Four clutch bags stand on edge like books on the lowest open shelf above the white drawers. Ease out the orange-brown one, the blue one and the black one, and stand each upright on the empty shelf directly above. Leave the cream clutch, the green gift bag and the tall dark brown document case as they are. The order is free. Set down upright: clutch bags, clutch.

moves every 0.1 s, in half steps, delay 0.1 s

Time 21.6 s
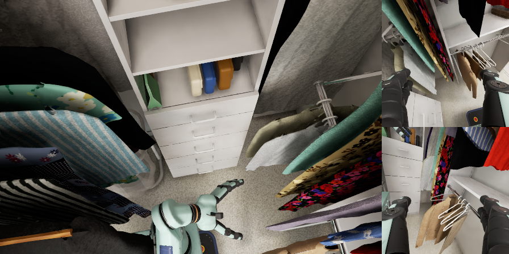C570 R572858154531523592595483473152t500408677i515590678m485590678e484798129 L524816287578561514501522402152t500592677i515409678m485409678e469822203

hold
E490501
E464502
E433504
E409505
E405505
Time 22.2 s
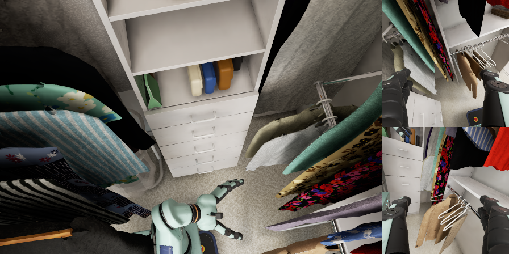C570 R572858154531523592595483473152t500408677i515590678m485590678e484798129 L524816287578561514501522402152t500592677i515409678m485409678e469822203

E423504
hold
hold
hold
hold
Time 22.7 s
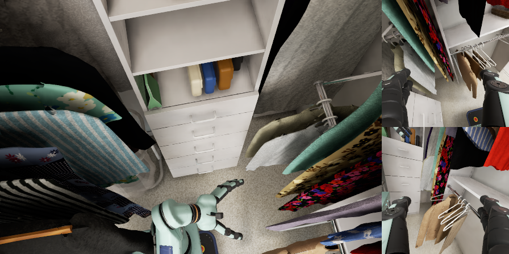C570 R572858154531523592595483473152t500408677i515590678m485590678e484798129 L524816287578561514501522402152t500592677i515409678m485409678e469822203

hold
hold
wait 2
L500498507498496501500t500497500i500503500m500503500
L499498517499490503500t500497501i500503501m500503501
L498496530499482506500t500490504i500508503m500508503
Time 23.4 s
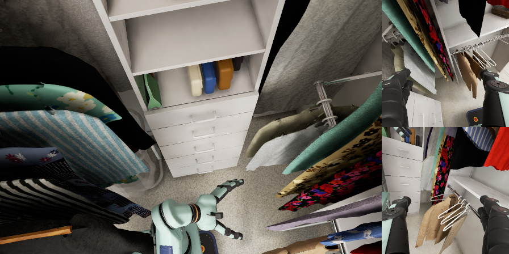C570 R572858154531523592595483473152t500408677i515590678m485590678e484798129 L524815287578561515501522402152t500591677i515410678m485410678e469822203

L497494540497476507500t500498500i500502500m500502500
L495492548495470508500t500498499i500503499m500503499
L495492555496466509500t500499497i500502498m500502498
L496490557498466508500t500497499i500502499m500502499e572500527
L495488555497466507500t500496499i500504499m500504499e574502531
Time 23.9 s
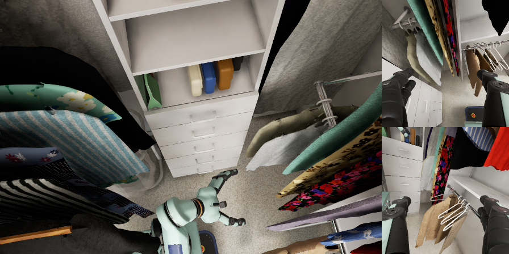C570 R572858154531523592595483473152t500408677i515590678m485590678e484798129 L522814297570566528519520404147t500586677i515416679m485416679e480821207

L493488556499464506500t500496500i500505500m500505500
L492486558500464504500t500495500i500506500m500506500
L492486558502464503500t500493500i500505500m500505500
L492484558502464503500t500491500i500505500m500505500e556506535
L492482558504464502500t500492500i500505500m500505500e539502527
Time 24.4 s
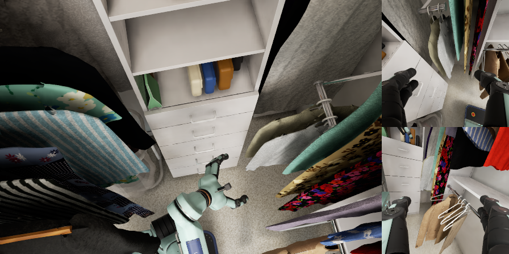C570 R572858154531523592595483473152t500408677i515590678m485590678e484798129 L520811314553570548550521416131t500578677i515424678m485424678e498822216

L490482559504464500500t500493500i500505500m500505500e526498522
L490480559506464498500t500495500i500505500m500505500e519498519
L490480559508466497500t500495500i500505500m500505500e519500519
L490478559510466496500t500495500i500505500m500505500e519500519
L488476560511466495500t500494500i500506500m500506500e520500520
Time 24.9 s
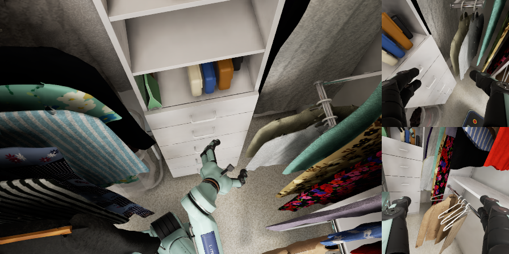C570 R572858154531523592595483473152t500408677i515590678m485590678e484798129 L517806329534568565574523437114t500567677i515431678m485431678e505821223

L490474559513466494500t500494500i500505500m500505500e519502519
L490472559513466494500t500494500i500506500m500506500e519502519
L488472560515468493500t500495500i500505500m500505500e519500519
L489470561517468494500t500495500i500506500m500506500e517500520
L489470561519470493500t500495500i500505500m500505500e517502520
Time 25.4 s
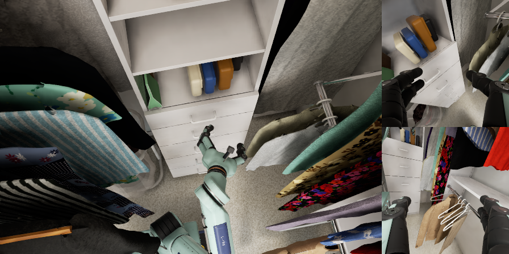C570 R572858154531523592595483473152t500408677i515590678m485590678e484798129 L514799345516560579590524464097t500559677i515439678m485439678e510820229

L493466559520470490500t500494500i500506500m500506500e517502520
L491466560521472489500t500495500i500505500m500505500e516500521
L491464560523474488500t500496500i500505500m500505500e516500521
L491464560525476487500i500505500m500505500e517500523
L494462561526476486500t500498500i500503500m500503500e515500524
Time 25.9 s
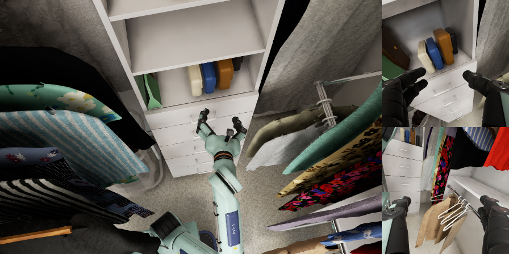C570 R572858154531523592595483473152t500408677i515590678m485590678e484798129 L511791360500547588597520490083t500552677i515446678m485446678e513819235

L495462563526478486500t500493499i500506500m500506500e513500525
L496462560527482487500t500500499i500502500m500502500e513500527
L496466553526486488500t500502500e512500523
L498470544523488488500e510500520
L499478532518492491500e510500515
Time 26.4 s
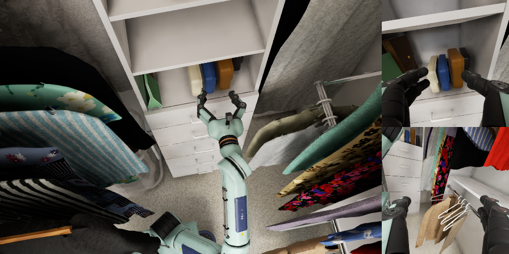C570 R572858154531523592595483473152t500408677i515590678m485590678e484798129 L509779377486525596599506513075t500549676i515452678m485452678e517819243

L500486522511496495500e506500510
L499494510506498498500e502500503
hold
L500500500
hold
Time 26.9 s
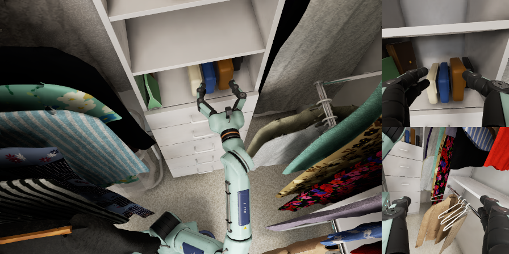C570 R572858154531523592595483473152t500408677i515590678m485590678e484798129 L509776382482517597598500518077t500551677i515451678m485451678e518818245

hold
L498500511498500501500
L495498525498502504500e484480515
L490498544495502508500e467464526
L486498559495502510500e455454538
L484498575495502510500e448448552
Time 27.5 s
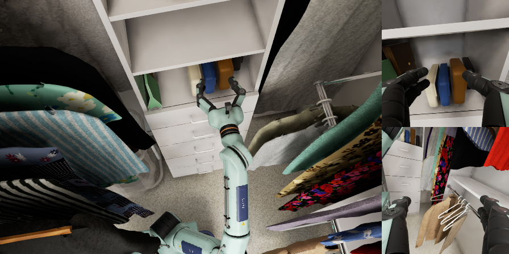C570 R572858154531523592595483473152t500408677i515590678m485590678e484798129 L508776387483519597598503517077t500551677i515451678m485451678e515815248

L484500586494502509500e443448563
L485506588e449456566
L485508583501502502500e459468562
L488508570e467478552
L491508553e474484541
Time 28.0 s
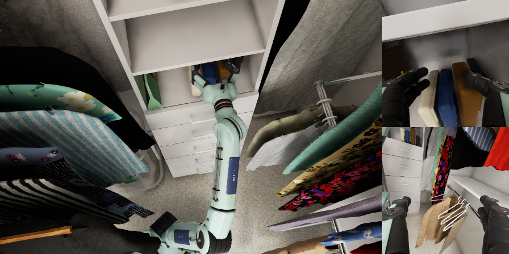C570 R572858154531523592595483473152t500408677i515590678m485590678e484798128 L504776408482521596598510516077t500551677i515451678m485451678e502803264

L493520530e480490517
L499532513e486494497
L500530500e490496488
L501530494e494498487
L504522483495500503500
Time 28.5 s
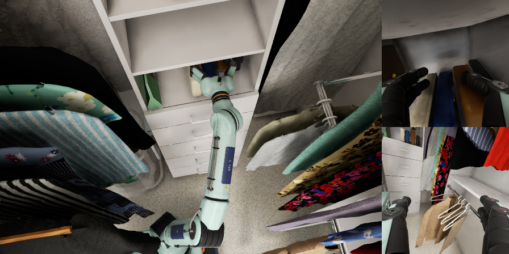C570 R572858153531523592595483473152t500408677i515590678m485590678e484798129 L503780416483519597598509516076t500550676i515451678m485451678e498801268

L506514465
L510508449
L510504441
L509504447
L506500458
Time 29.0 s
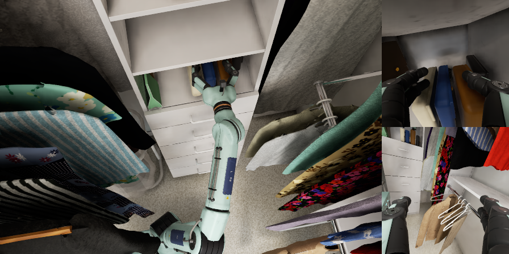C570 R572858154531523592595483473152t500408677i515590678m485590678e484798129 L505783406483520597598509515076t500550677i515451678m485451678e498802259

L503488475t500501500
L502474489
L511468491500500500500
L523470488503500498500
L545478478510500496500
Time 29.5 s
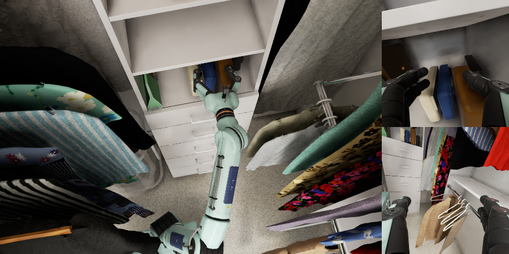C570 R572858154531523592595483473152t500408677i515590678m485590678e484798129 L506778400483521596598510515077t500551677i515451678m485451678e497802255

L559492474515502493500
L558520475515502493500
L539550482515502493500t500498500i500502500m500502500
L520574490513502494500t500499500i500501500m500501500
L505588497508502495500t500495500i500504500m500504500
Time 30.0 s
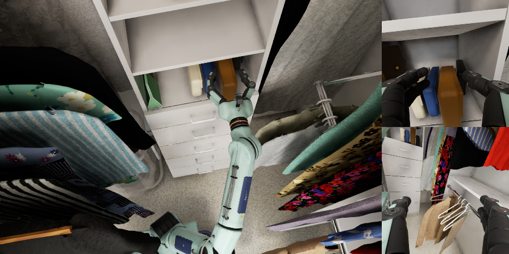C570 R572858154531523592595483473152t500408677i515590678m485590678e484798129 L518780394485511598599503515077t500551677i515452678m485452678e507809248

L500594500t500499500i500501500m500501500
L498594501502500499500
L500588500t500493499i500506499m500506499
L500578500t500499500i500501500m500501500
L498558501t500497500i500503500m500503500
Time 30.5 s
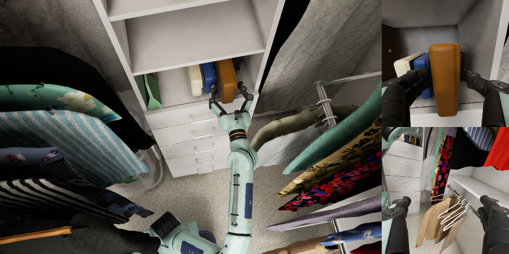C570 R572858154531523592595483473152t500408677i515590678m485590678e484798129 L519803394486506599599500514070t500547676i515454678m485454678e517820240

L500540500t500501501i500499501m500499501
L500520500
Lt500501500
hold
L500500500
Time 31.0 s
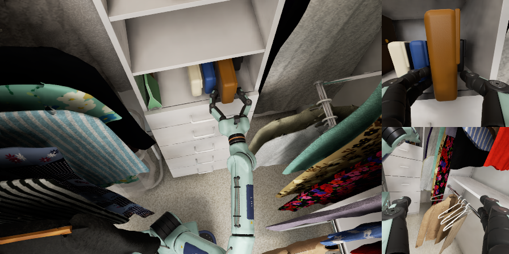C570 R572858154531523592595483473152t500408677i515590678m485590678e484798129 L519813394486507599599500514067t500545677i515456678m485456678e520824238

hold
Lt500496500i500504500m500504500
Lt500493500i500507500m500507500
Lt500490500i500510500m500510500
Lt500489500i500511500m500511500
Lt500488500i500512500m500512500
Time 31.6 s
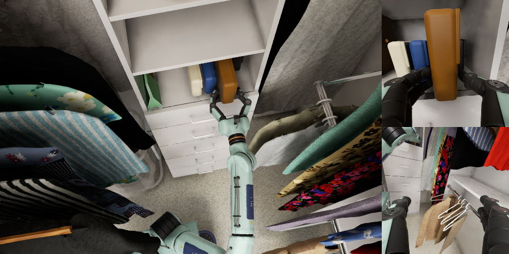C570 R572858154531523592595483473152t500408677i515590678m485590678e484798129 L519813394486507599599500514059t500541677i515460678m485460678e520824238

Lt500499500i500501500m500501500
Lt500493498i500505498m500505498
Lt500485495i500510496m500510496
Lt500480493i500515495m500515495
Li500514496m500514496
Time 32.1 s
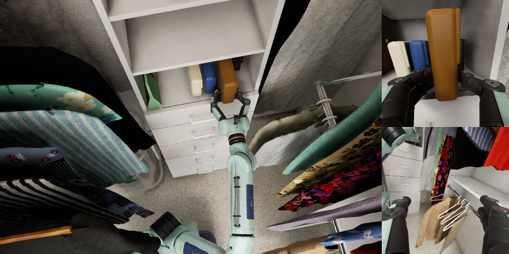C570 R572858154531523592595483473152t500408677i515590678m485590678e484798129 L519813394486507599599500514045t500534677i515467678m485467678e520824238

L500496500t500481494i500516496m500516496
L500490500
L500486500t500483495
L499484498i500514497m500514497
L499486498
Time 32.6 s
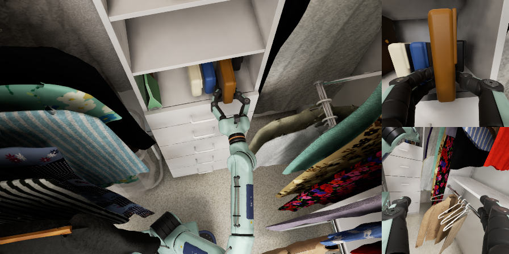C570 R572858154531523592595483473152t500408677i515590678m485590678e484798129 L519811394486507599599500514034t500528675i515472677m485472677e520823239

L500492500t500483495i500514496m500514497
hold
hold
hold
L504494483
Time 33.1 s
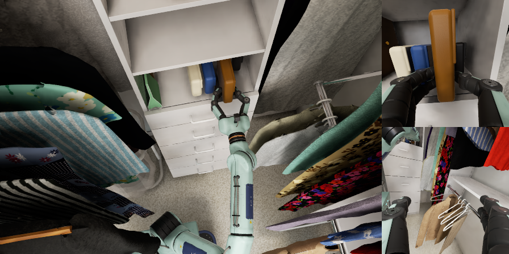C570 R572858154531523592595483473152t500408677i515590678m485590678e484798129 L519810394486507599599500514032t500527675i515472678m485472677e519822239

L506492465e488504470
L511486439
L513480423
L516470414
L515460412
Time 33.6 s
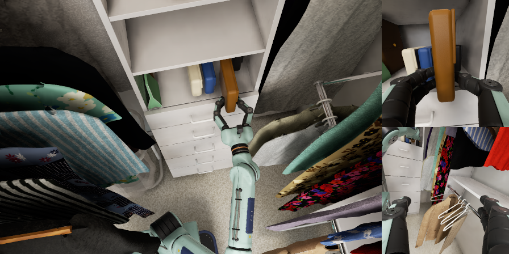C570 R572858154531523592595483473152t500408677i515590678m485590678e484798129 L522807381486507599599500514032t500527675i515472678m485472677e515824230

L515446412
L512434414
L505420426
L491408442503498501500
L476398463e461466506
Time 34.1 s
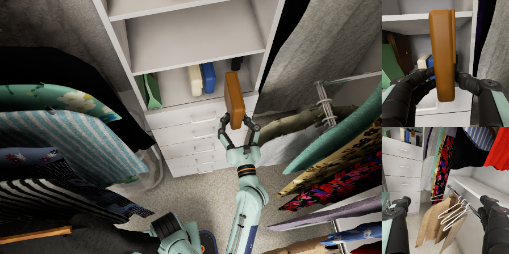C570 R572858154531523592595483473152t500408677i515590678m485590678e484798129 L524793361486507599599500514032t500527675i515472678m485472677e506827217

L465396479e458456520
L459394491503498501500
L458394494
L460394493
L457394492504500500500
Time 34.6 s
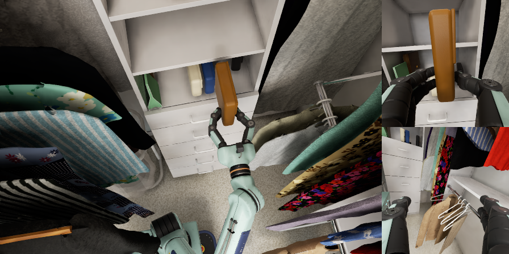C570 R572858154531523592595483473152t500408677i515590678m485590678e484798129 L516766355485506599599500515032t500527675i515472678m485472677e497816222

L458394494
L459396495506498501500
L458396498
L457400506
L458422539
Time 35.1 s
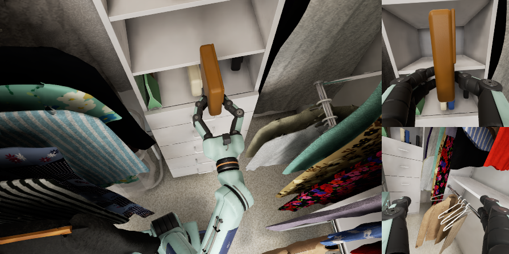C570 R572858154531523592595483473152t500408677i515590678m485590678e484798129 L504737353484504599599500516032t500527675i515472678m485472677e489805236

L463448571
L470480598
L478502607506500501500
L481514607
L484516608
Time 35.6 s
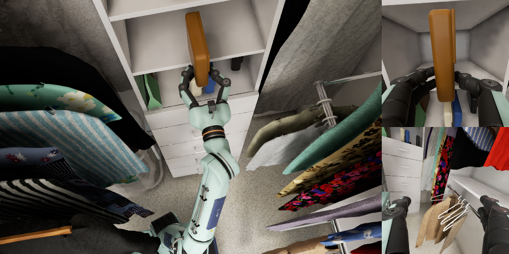C570 R572858154531523592595483473152t500408677i515590678m485590678e484798129 L495729374484503599599500516032t500527675i515472678m485472677e485798255

L482516609
L481516607
L482512595
L487510580e480492558
L492512555e478494536
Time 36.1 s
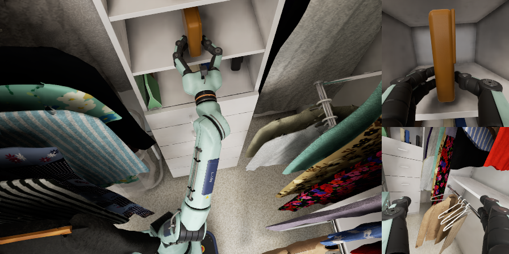C570 R572858154531523592595483473152t500408677i515590678m485590678e484798129 L491733401484503599599500516032t500527675i515472678m485472677e484795272

L494516532e486496511
L499518513e495498492
L499516503e499498484
L499510498
L499504498500500500500
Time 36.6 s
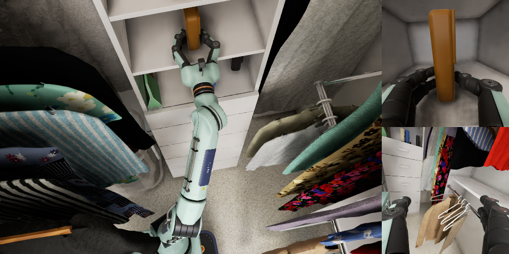C570 R572858154531523592595483473152t500408677i515590678m485590678e484798129 L490737408484502599599500516032t500527675i515472678m485472677e481794276

hold
Lt500485495i500514495
hold
Lt500492498i500507498m500507498
Lt500499500i500500501m500500501
L501498502t500501500i500499500m500499500
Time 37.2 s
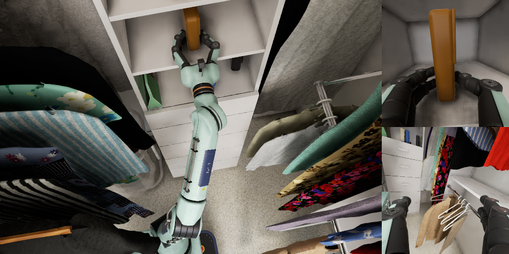C570 R572858154531523592595483473152t500408677i515590678m485590678e484798129 L489737408484503599599500516033t500528676i515472678m485472677e481794275

hold
Lt500500499i500500499m500500499
L499498498500500500500t500500499i500500499m500500499
Lt500503500i500496500m500496500
Lt500509500i500491500m500491500
Lt500512500i500488500m500488500
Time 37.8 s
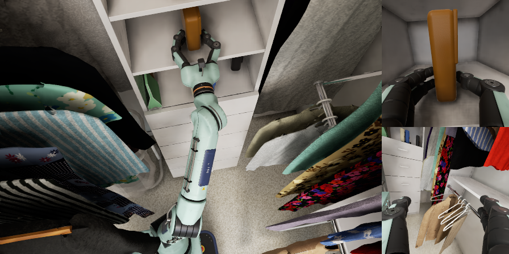C570 R572858154531523592595483473152t500408677i515590678m485590678e484798129 L489737408484503599599500516040t500532676i515469678m485469677e481794276

Li500493500m500492500
Lt500504500m500497500
L502500499t500502501i500498500m500498501
L505500485
L507500467
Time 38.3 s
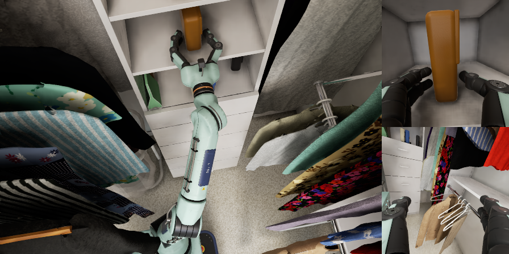C570 R572858154531523592595483473152t500408677i515590678m485590678e484798129 L489737407484503599599500516062t500543676i515459678m485459678e481794276

L509500444
L510500427
L515500417
L517502415t500501500i500499500m500499500
L518516420497498499500
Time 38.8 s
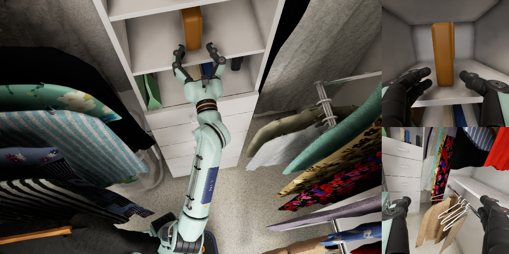C570 R572858154531523592595483473152t500408677i515590678m485590678e484798129 L492737393484502599599500516064t500544677i515458678m485457678e482796262

L520534430494498499500
L524562456490500499500
L525586484487500499500
L524600504486498497500
L525604510486498497500
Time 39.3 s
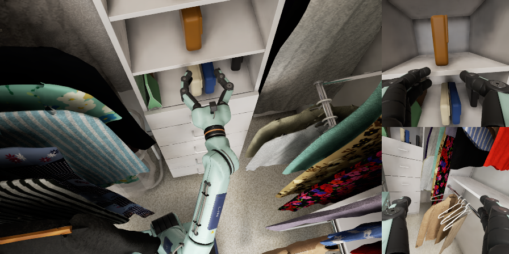C570 R572858153531523592595483473152t500408677i515590678m485590678e484798129 L497747378484506599599500516065t500545677i515457678m485456678e485800245

L524604511487498499500
L522600512490498499500
L520592516492498498500
L518582517
L512560516
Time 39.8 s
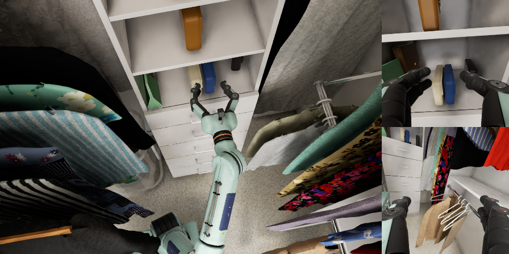C570 R572858154531523592595483473152t500408677i515590678m485590678e484798129 L504776381482516597598500518065t500545677i515457678m485456678e492805239

L506540510
L503520505
hold
L500500500
hold
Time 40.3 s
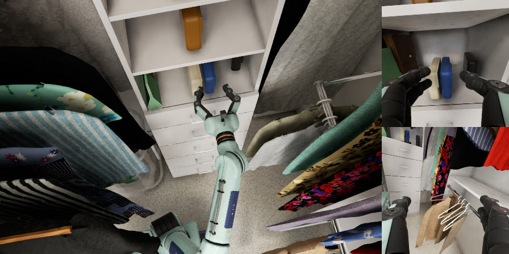C570 R572858154531523592595483473152t500408677i515590678m485590678e484798129 L506785383482517597598500518066t500545677i515457678m485456678e496807237

hold
L506496510497500499500
L514494522494500499500
L523490540492500498500
L530486554489500498500
L534486571487500499500e501472594
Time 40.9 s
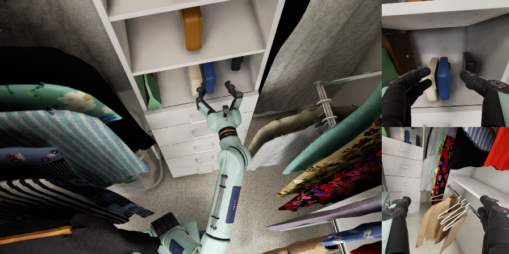C570 R572858154531523592595483473152t500408677i515590678m485590678e484798129 L508784388483521596598500518066t500545677i515457678m485456678e496805243

L531488582487500499500
L514496586492502498500
L496504583e481484581
L489508571e469484563
L490508554e469486548
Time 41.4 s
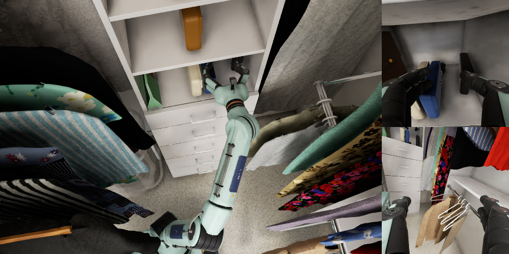C570 R572858154531523592595483473152t500408677i515590678m485590678e484798129 L514782408482530594598500518066t500545677i515457678m485456678e496800268

L494516532e481490522
L499524513e488494503
L502520499e491496494
L502518496e491496494
L505518485e495498484
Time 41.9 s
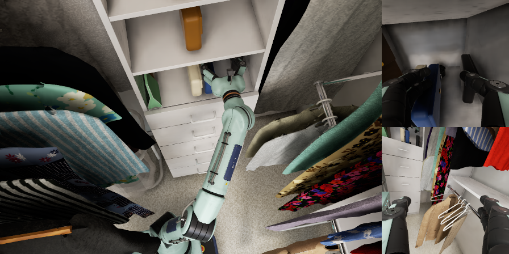C570 R572858153531523592595483473152t500408677i515590678m485590678e484798129 L512785415483528594598501517066t500545677i515457678m485456678e491798274

L505516471497498495500e499500472
L508516457e500502462
L509516451m500501500
L508516457
L506514465
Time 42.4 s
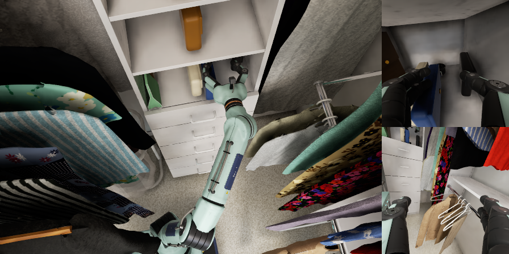C570 R572858153531523592595483473152t500408677i515590678m485590678e484798129 L514785407483527595599503517066t500545677i515457678m485456678e490798266

L504508481
L501502490
L494492490500498496500
L483484480505496497500
L465488463514494500500
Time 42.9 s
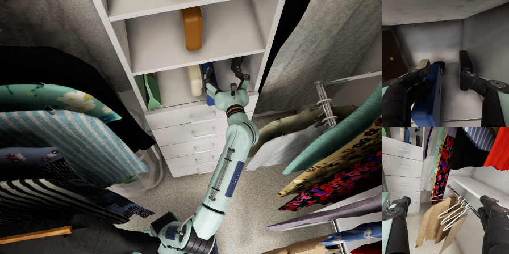C570 R572858154531523592595483473152t500408677i515590678m485590678e484798129 L514785402483528594598502518066t500545677i515457678m485457678e490798262

L454504454520494501500
L459534458521494503500
L472560471519492504500t500498500i500501500m500502500
L485582488515492505500
L496592498511494502500t500494499i500504500m500505499
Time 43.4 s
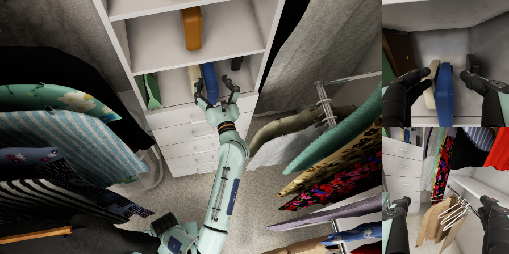C570 R571858153531523592595483473152t500408677i515590678m485590678e484798129 L505789393478513597597500522065t500545677i515457678m485457678e496805244

L500592500t500498500i500502500m500503500
L500582500t500497500i500502500m500503500
L499562498500500500500t500492499i500506499m500506499
L500540500t500499500i500501500m500501500
L500520500t500502500i500501500m500499500
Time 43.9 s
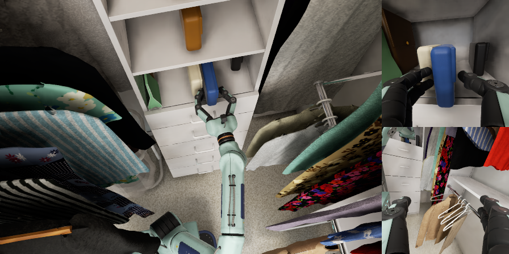C570 R572858154531523592595483473152t500408677i515590678m485590678e484798129 L504810392475507597597500525055t500539676i515460678m485462678e513817238

Lt500504501
hold
hold
hold
Lt500496500i500503501m500503501
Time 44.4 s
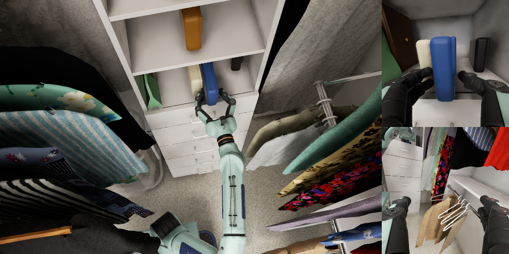C570 R572858154531523592595483473152t500408677i515590678m485590678e484798129 L504813392475507597597500525056t500540677i515462678m485461678e514819237

Lt500493500i500506501m500507501
Lt500490500i500509500m500510500
Lt500489500i500511500m500511500
Lt500489500i500512500m500512500
Lt500499500i500500499m500501500
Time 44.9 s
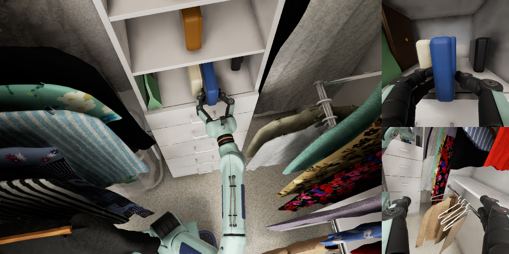C570 R572858154531523592595483473152t500408677i515590678m485590678e484798129 L504813392475507597597500525039t500531677i515470678m485470678e514819237

Lt500492497i500504498m500506498
Lt500484493i500510496m500511495
Lt500479492i500515495m500516494
hold
L500496500t500480493i500516496m500517495
L500490500
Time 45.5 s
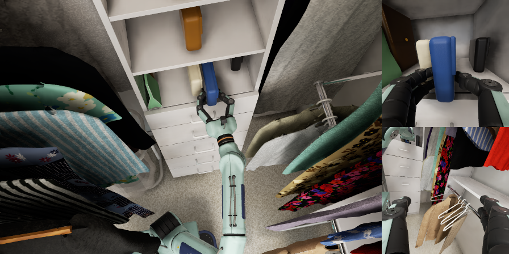C570 R572858154531523592595483473152t500408677i515590678m485590678e484798129 L504813392476507597597500525034t500528676i515472677m485471678e514819237

L500486500
L500486500
L500488500
hold
hold
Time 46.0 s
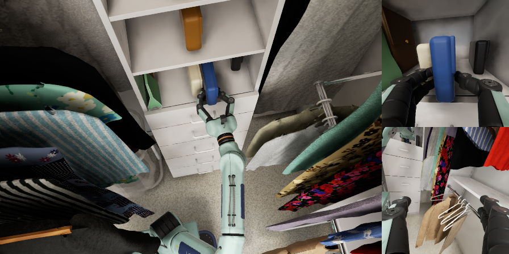C570 R572858154531523592595483473152t500408677i515590678m485590678e484798129 L504810393475508597597500525034t500528676i515472678m485472678e512817238

hold
L504496483e491502487
L509492466e483504470
L514484441
L519478426
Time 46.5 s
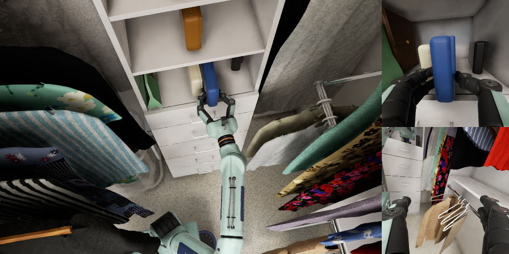C570 R572858154531523592595483473152t500408677i515590678m485590678e484798129 L505809389476508597597500524034t500528676i515472678m485472678e510817235

L520470416
L519458414
L516444414
L517434415e451502460
L515428417e453500468
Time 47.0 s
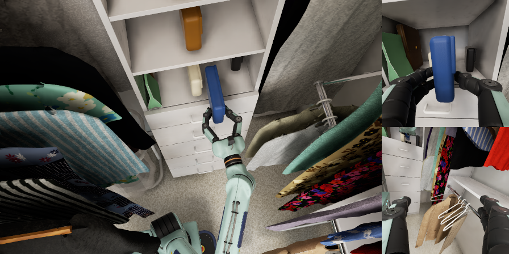C570 R572858154531523592595483473152t500408677i515590678m485590678e484798129 L509802371476507597597500524034t500528676i515472678m485472678e500820220

L510422420e462498474
L500414429501498502500e469494484
L484408441503496501500e473488498
L468404461503494501500
L457400478503494501500
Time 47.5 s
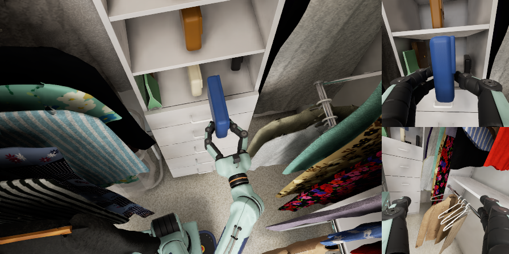C570 R572858154531523592595483473152t500408677i515590678m485590678e484798128 L510780349475507596597500525034t500528676i515472678m485472678e489818215

L449398487503494501500
L447400491504494502500
L447402491504494502500
L447402491506494501500
L447402491504494500500
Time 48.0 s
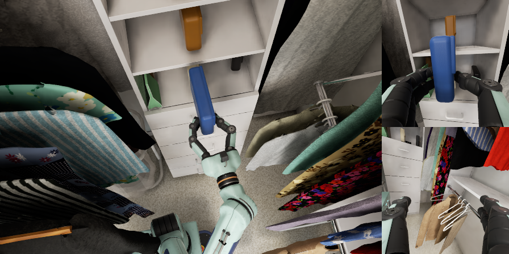C570 R572858154531523592595483473152t500408677i515590678m485590678e484798129 L498754344470506595595501530034t500528676i515472678m485472678e484810223

L446402494506492501500
L443406508504492502500
L443418527504494502500
L448448559
L453478587
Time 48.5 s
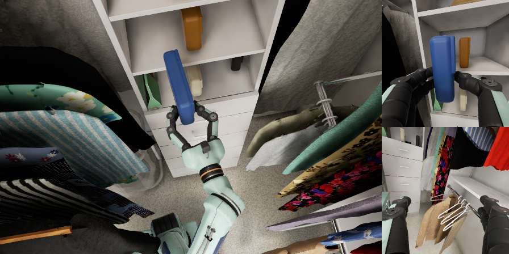C570 R572858154531523592595483473152t500408677i515590678m485590678e484798129 L483730345465504593594500535034t500528676i515472678m485472678e481801239

L464502604503498501500
L468512606i500517494e484482546
L471514607e482484547
L470512605e483486551
L468514606e487488558
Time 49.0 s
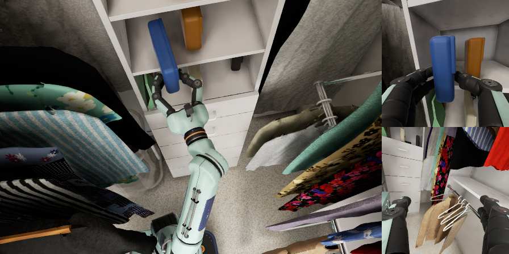C570 R572858154531523592595483473152t500408677i515590678m485590678e484798128 L473730371464504593593500536034t500528676i515472678m485472678e477796254

L470514602
L473512591
L476510577
L484510553
L492514531
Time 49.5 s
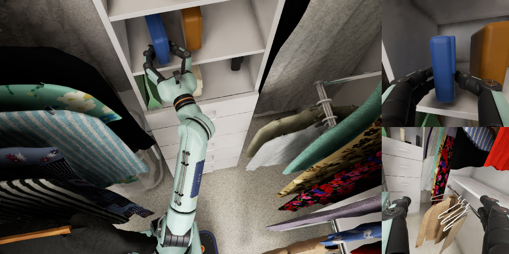C570 R572858154531523592595483473152t500408677i515590678m485590678e484798128 L466734396463504593593500537034t500528676i515472678m485472678e474793270

L498516511
L499516503
L499512498
hold
hold
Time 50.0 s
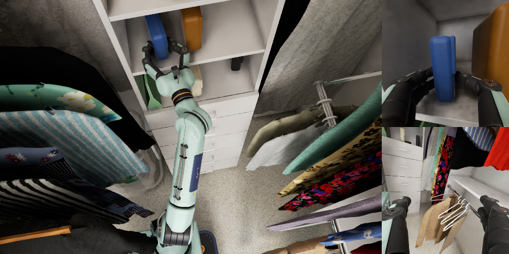C570 R572858154531523592595483473152t500408677i515590678m485590678e484798129 L465737400464503593593500536034t500528676i515472678m485472678e474793269

hold
L501500502t500490497i500508498m500508498
Lt500501500i500501500m500501500
Li500499500m500499500
hold
Lt500500499i500499500m500499500
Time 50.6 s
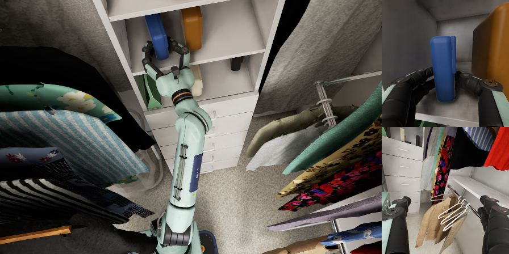C570 R572858154531523592595483473152t500408677i515590678m485590678e484798128 L465737400464503593593500536038t500531676i515470678m485470678e474793269

Li500499500m500499500
L500498500t500504500i500495500m500495500
Lt500507501i500494500m500494500
Lt500506501i500496500m500496500
Lt500503500
L502500492t500502500i500498500m500498500
L507500477t500502500
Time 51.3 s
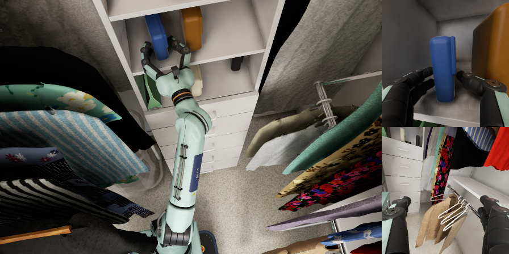C570 R572858154531523592595483473152t500408677i515590678m485590678e484798129 L465737400464503593593500536050t500537677i515465678m485465678e474793270

L513500454m500498500
L520500430
L525500417
L529500412
L541512426497502499500t500503500i500497500m500497500
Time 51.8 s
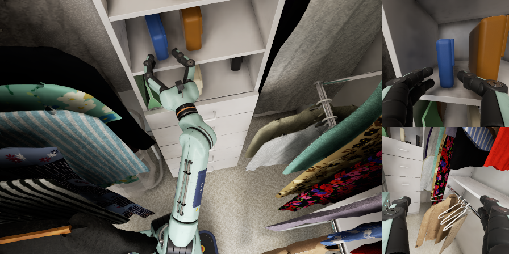C570 R572858154531523592595483473152t500408677i515590678m485590678e484798129 L468737387464502593593500536053t500539677i515463678m485463678e476795258

L558532449496506498500i500496500m500496500
L573550477493508497500i500497500m500497500
L581560500492510498500t500504500i500495500m500496500
L585566514489512498500t500504500
L586568519491514496500m500497500
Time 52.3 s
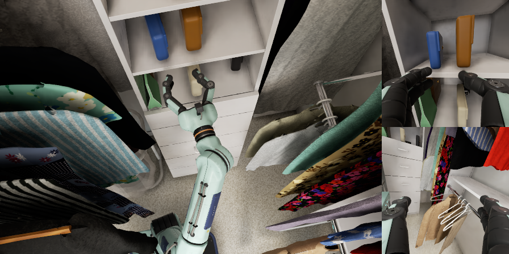C570 R572858154531523592595483473152t500408677i515590678m485590678e484798129 L482745375468505595595500532059t500541677i515460678m485460678e481799246

L586566519491514496500e507502500
L586566519492514498500e507502503
L584568520492514498500
L585568522492516498500
L584566524493516497500
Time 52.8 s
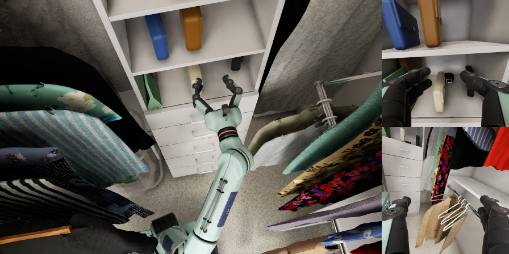C570 R572858154531523592595483473152t500408677i515590678m485590678e484798129 L507764381480514597598500520066t500545677i515457678m485457678e485800246

L580566532494518499500
L575562535497518499500
L564556533500518500500
L551542527500514500500
L535530518500512500500
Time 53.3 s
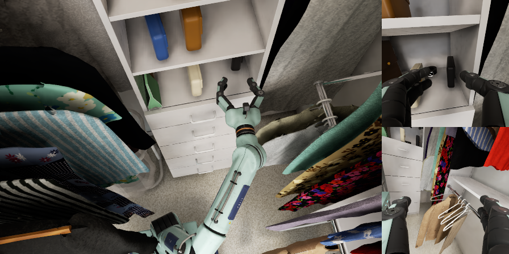C570 R572858154531523592595483473152t500408677i515590678m485590678e484798129 L527781388494517598600500506066t500545677i515456678m485457678e489800249

L521516510
L508506505
L503500501
hold
hold
L493498514500502500500
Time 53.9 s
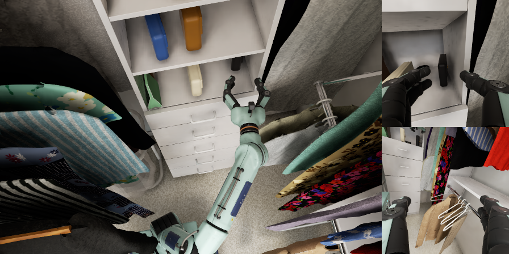C570 R572858154531523592595483473152t500408677i515590678m485590678e484798129 L533785391499517599600500501066t500545677i515456678m485457678e490800250

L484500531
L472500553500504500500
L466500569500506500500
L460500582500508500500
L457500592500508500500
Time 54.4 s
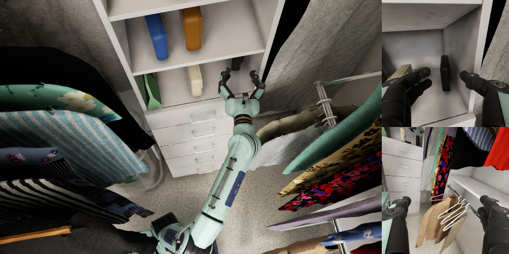C570 R572858154531523592595483473152t500408677i515590678m485590678e484798129 L528785401502517598600500498066t500545677i515456678m485457678e487798257

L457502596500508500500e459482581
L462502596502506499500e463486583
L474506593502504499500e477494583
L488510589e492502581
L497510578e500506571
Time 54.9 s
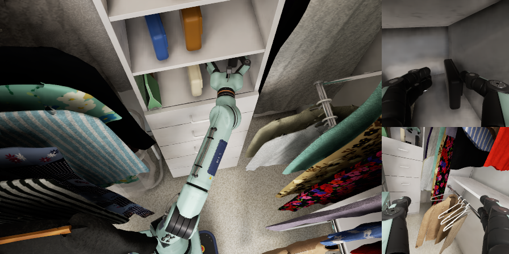C570 R571858154531523592595483473152t500408677i515590678m485590678e484798129 L519785423507518598600500493066t500545677i515456678m485457678e478794278

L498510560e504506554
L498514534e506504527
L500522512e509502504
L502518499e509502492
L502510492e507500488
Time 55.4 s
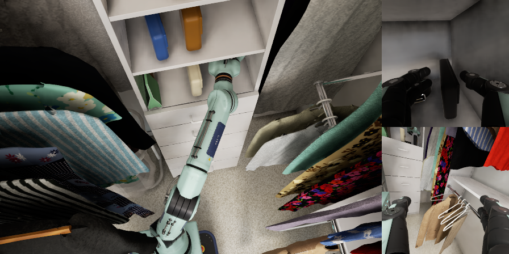C570 R572858154531523592595483473152t500408677i515590678m485590678e484798129 L518790438508517598600500492066t500545677i515456678m485457678e479795290

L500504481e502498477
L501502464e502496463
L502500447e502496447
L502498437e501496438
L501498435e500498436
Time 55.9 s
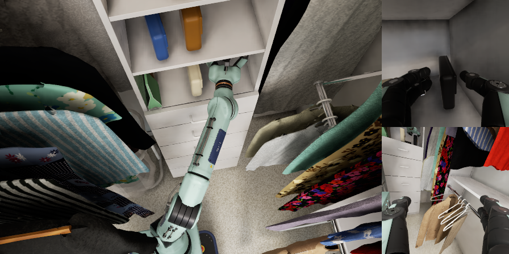C570 R572858154531523592595483473152t500408677i515590678m485590678e484798129 L518791432508517598600500492066t500545677i515456678m485457678e480794282

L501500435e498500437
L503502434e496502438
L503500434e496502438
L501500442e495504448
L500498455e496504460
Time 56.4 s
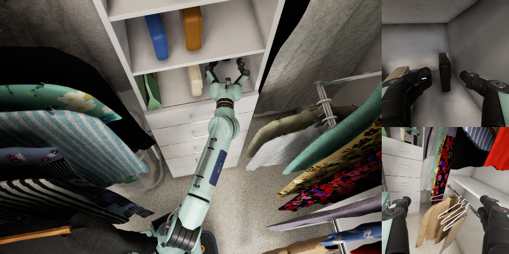C570 R572858154531523592595483473152t500408677i515590678m485590678e484798129 L519791416508517598600500492066t500545677i515456678m485457678e479794265

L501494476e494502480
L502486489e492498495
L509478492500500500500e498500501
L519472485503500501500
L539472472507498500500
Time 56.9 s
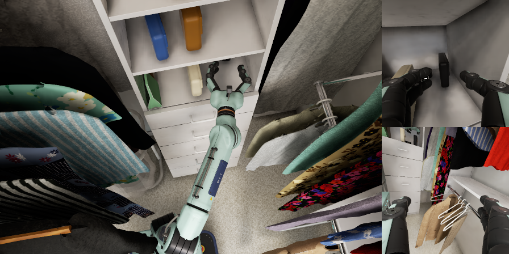C570 R572858154531523592595483473152t500408677i515590678m485590678e484798129 L519788407508517598600500492066t500545677i515456678m485457678e478795260

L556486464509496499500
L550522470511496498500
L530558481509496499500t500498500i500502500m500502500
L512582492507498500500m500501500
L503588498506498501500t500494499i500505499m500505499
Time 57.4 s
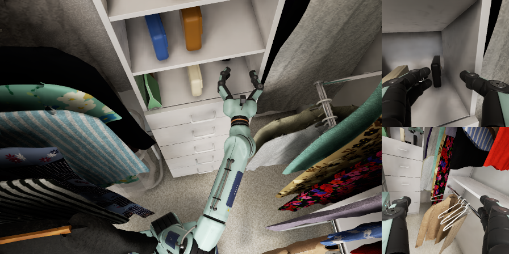C570 R572858154531523592595483473152t500408677i515590678m485590678e484798129 L530790400505510599600500495066t500545677i515457678m485457678e492801251

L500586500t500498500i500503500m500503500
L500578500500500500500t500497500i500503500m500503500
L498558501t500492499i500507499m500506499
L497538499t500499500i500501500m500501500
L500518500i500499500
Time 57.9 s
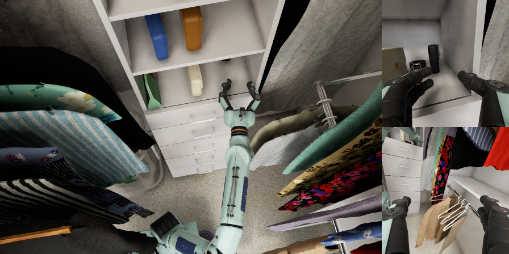C570 R572858154531523592595483473152t500408677i515590678m485590678e484798129 L530810400504507600600500496055t500539676i515462678m485462678e508812244

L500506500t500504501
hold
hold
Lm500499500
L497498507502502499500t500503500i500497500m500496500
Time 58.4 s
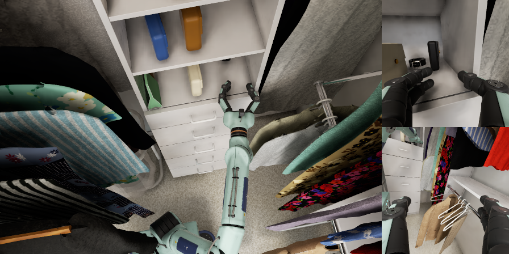C570 R572858154531523592595483473152t500408677i515590678m485590678e484798129 L530813400504507600600500496056t500540677i515461678m485462678e510813244

L493494519
L485490536503506501500
L477484550504508500500
L469480560506510498500
L472478563506510498500e478470562
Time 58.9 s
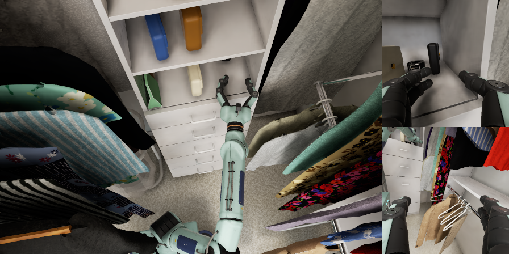C570 R572858154531523592595483473152t500408677i515590678m485590678e484798129 L527811407508505600600500492062t500543677i515459678m485458678e509810250

L474480564504510500500e468466565
L476484563504510500500e468470565
L481490562504508500500e474478564
L487494558504506500500e478484559
L491496553503506501500e475484557
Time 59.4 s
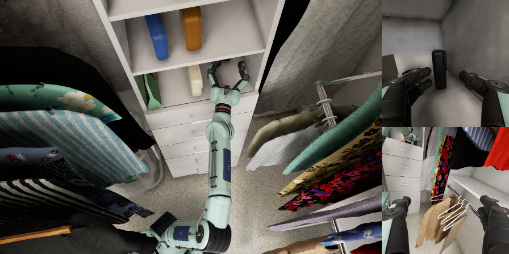C570 R572858154531523592595483473152t500408677i515590678m485590678e484798128 L521806423516501599599500484062t500543677i515459678m485458678e502803266

L493502552e463482557
L494504554500504500500e451478560
L497504554e441478564
L495504548500504500500e441482559
L497504540e445488552
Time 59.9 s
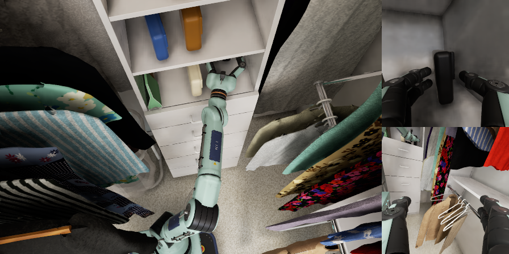C570 R572858154531523592595483473152t500408677i515590678m485590678e484798128 L520806438520500598598500480062t500543677i515459678m485458678e492798282

L498502527e460492538
L500500512e480496517
Le493498504
hold
hold
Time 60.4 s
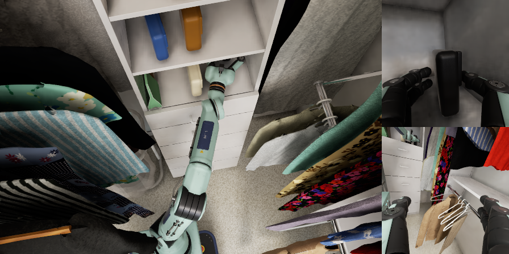C570 R572858154531523592595483473152t500408677i515590678m485590678e484798129 L519807443521500598598500479062t500543677i515459678m485458678e484796290

Lt500498500i500501500m500501500
Lt500495500i500505500m500505500
Lt500491500i500508500m500508500
Lt500489500i500511500m500511500
Lt500489500i500512500m500512500
Lt500489500i500512500m500512500
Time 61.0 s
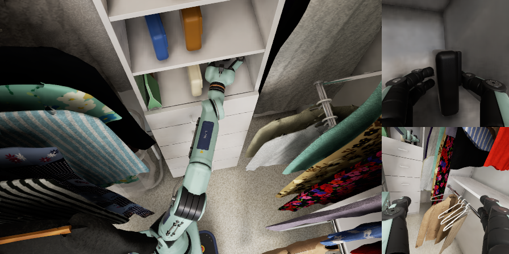C570 R572858154531523592595483473152t500408677i515590678m485590678e484798129 L519807443521500598598500479047t500535677i515466678m485465678e484796290

Lt500496500i500499500m500507500
Lt500492497i500504498m500504498
Lt500484494i500510496m500509496
Lt500479492i500516495m500515495
Lm500516495
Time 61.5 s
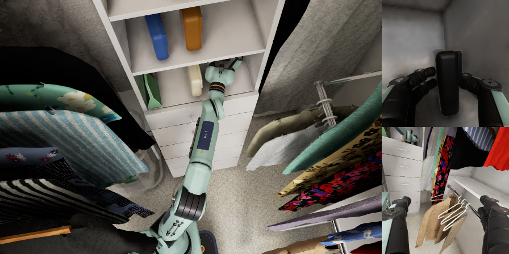C570 R572858154531523592595483473152t500408677i515590678m485590678e484798129 L519807443521500598598500479037t500529677i515470678m485470678e484796290

L500494500i500517495m500517495
L500488500
L500484500
L500484500
L500488500
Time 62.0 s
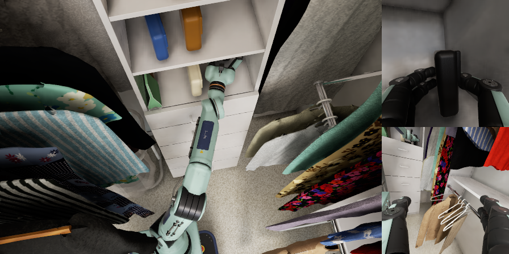C570 R572858154531523592595483473152t500408677i515590678m485590678e484798129 L519805444521501598598500479036t500528676i515470678m485470678e484796289

hold
hold
L500498500502500499500
hold
hold
L501496483
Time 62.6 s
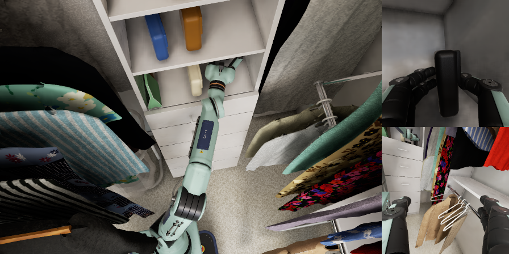C570 R572858154531523592595483473152t500408677i515590678m485590678e484798129 L519804444521500598598500479036t500528676i515470678m485470678e484796290

L500492462503498501500
L502484437503496501500
L503480420500494500500
L505476407500494500500
L505472400500494500500
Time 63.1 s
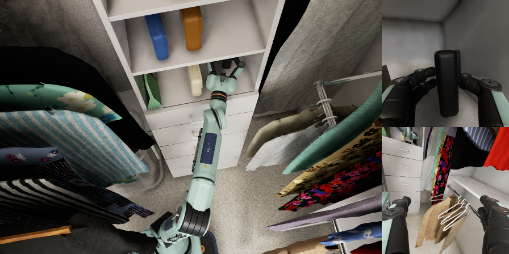C570 R572858154531523592595483473152t500408677i515590678m485590678e484798129 L520801432519500598598500481036t500528676i515470678m485470678e487796277

L506470394
L506466391500496500500
L508464390500494500500
L510464389500494500500
L510466389500494500500
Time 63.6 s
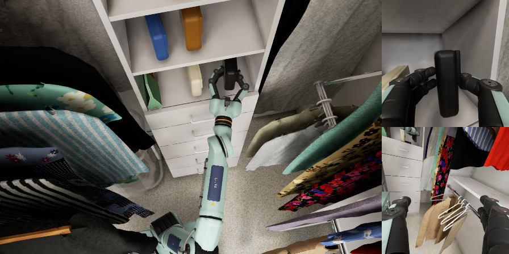C570 R572858154531523592595483473152t500408677i515590678m485590678e484798129 L521794405515500599599500485036t500528676i515470678m485470678e493802250

L508464390e518550405
L508464390500494500500e513552413
L510466389e514554418
L510466389501494502500e515556424
L509462392e515554434
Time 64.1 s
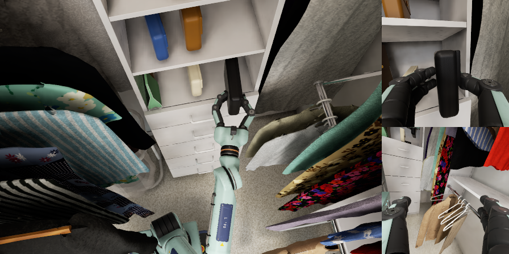C570 R572858154531523592595483473152t500408677i515590678m485590678e484798129 L523784374511500599599500489035t500528676i515470678m485470678e497815226

L510448401500494500500e514546451
L511432413502494499500e513532473
L509412440503494501500
L509396466503494501500
L508388490503494501500
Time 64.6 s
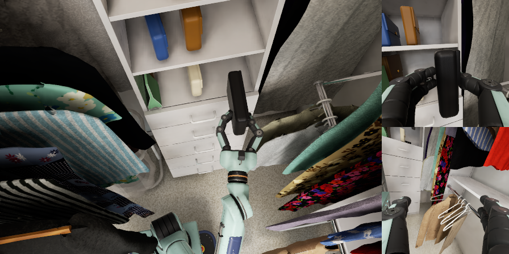C570 R572858153531523592595483473152t500408677i515590678m485590678e484798129 L525767352507499600600500493035t500528676i515470678m485470678e500824215

L506386498503494501500
L506390501503496501500
L504394502504496500500
L503404505504496500500
L504414507506496501500
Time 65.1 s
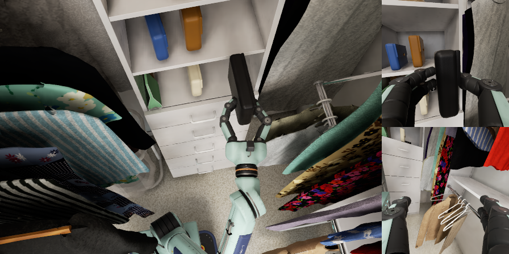C570 R572858154531523592595483473152t500408677i515590678m485590678e484798129 L526739351501498600600500499035t500528676i515470678m485470678e502813233

L504420507
L497432533504498500500
L489446569504498500500
L484472601e476470584
L479496611e468474558
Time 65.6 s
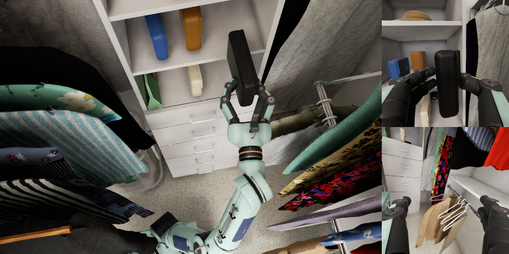C570 R572858154531523592595483473152t500408677i515590678m485590678e484798129 L525722361498497600600500502035t500528676i515470678m485470678e501804256

L477508609e469480544
L481512607e473484546
L481516612e469484555
L480518613e466486565
L480514603e465488568
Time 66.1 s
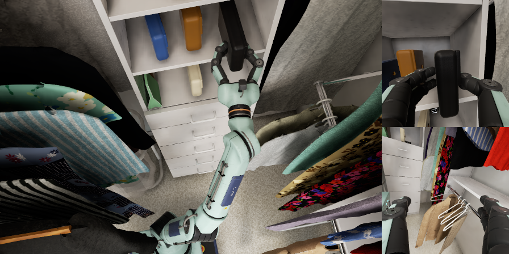C570 R572858154531523592595483473152t500408677i515590678m485590678e484798129 L520725390498496600600500502035t500528676i515470678m485470678e493799273

L484510591e471492566
L488510567e477494546
L492514543e486496519
L497516518
L499518506
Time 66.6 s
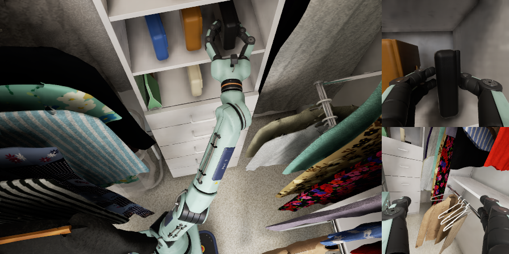C570 R572858154531523592595483473152t500408677i515590678m485590678e484798129 L516729408499496600600500501035t500528676i515470678m485470678e487797287

L500514500
L500506500
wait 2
Lt500488497i500512497m500512497
L500498500t500497499i500503499m500503499
Lt500501500i500499500m500499500
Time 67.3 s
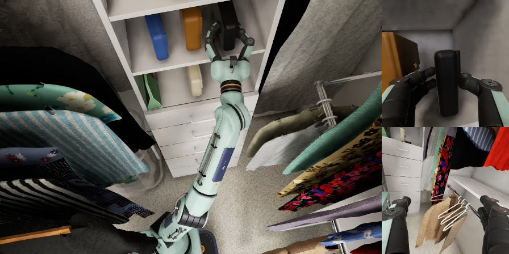C570 R572858154531523592595483473152t500408677i515590678m485590678e484798129 L516732409499495600600500501036t500528676i515470678m485470678e487796283

hold
Li500499500m500499500
Lt500501500i500499500m500499500
Lt500503500i500496500m500496500
Lt500508500i500493500m500494500
L500500500i500495500m500495500
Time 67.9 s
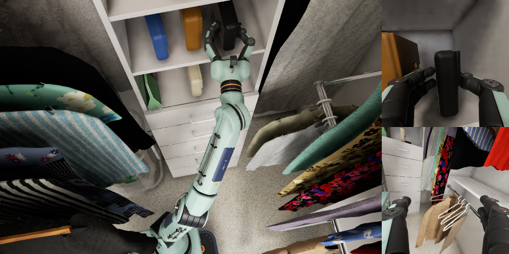C570 R572858154531523592595483473152t500408677i515590678m485590678e484798129 L516731409499495600600500501043t500532676i515466678m485466678e487796284

L501500497i500498500m500498500
L504500483
L507500467i500501500
L513500442
L514500425t500502500i500498500m500498500
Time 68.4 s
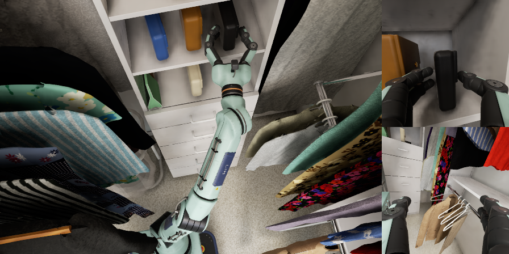C570 R572858154531523592595483473152t500408677i515590678m485590678e484798129 L517731405499495600600500501053t500538676i515463678m485463678e487796280

L516498414t500503500i500497500
L517500411t500502500i500498500
L516500414t500504500i500496500m500496500
L513500420t500502500i500498500m500498500
L511500439t500505500i500495500m500495500
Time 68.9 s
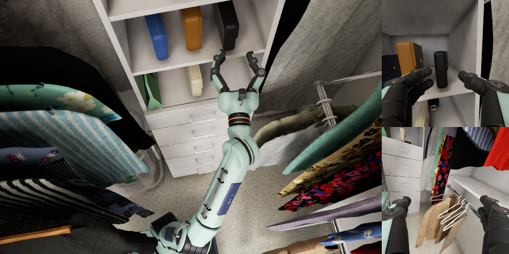C570 R572858154531523592595483473152t500408677i515590678m485590678e484798129 L521731384499495600600500501058t500541676i515461678m485461678e488797262

L509500459t500505500i500494500m500494500
L504500481i500495500m500495500
hold
hold
hold
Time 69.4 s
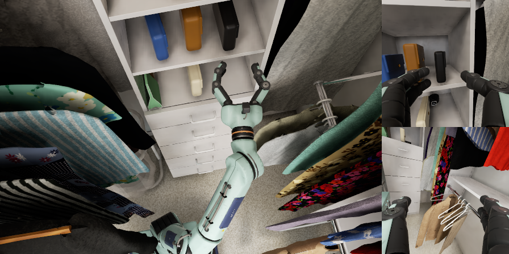C570 R572858154531523592595483473152t500408677i515590678m485590678e484798129 L523731375499495600600500501070t500547676i515454678m485454678e488799255

hold
hold
hold
hold
hold
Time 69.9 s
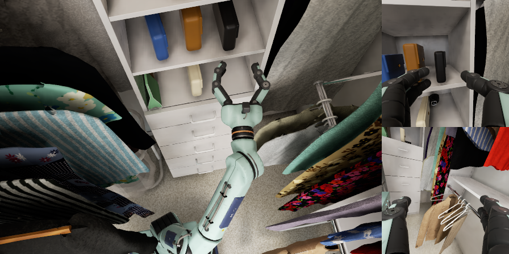C570 R572858154531523592595483473152t500408677i515590678m485590678e484798129 L523731375499495600600500501070t500547676i515454678m485454678e488799255

hold
hold
hold
hold
hold
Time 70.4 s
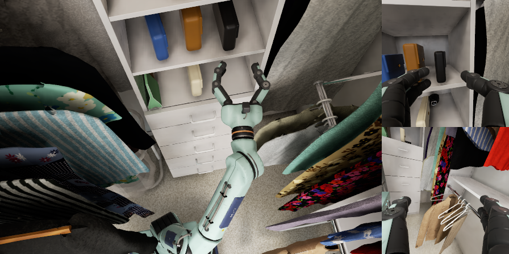C570 R572858154531523592595483473152t500408677i515590678m485590678e484798129 L523731375499495600600500501070t500547676i515454678m485454678e488799255

done
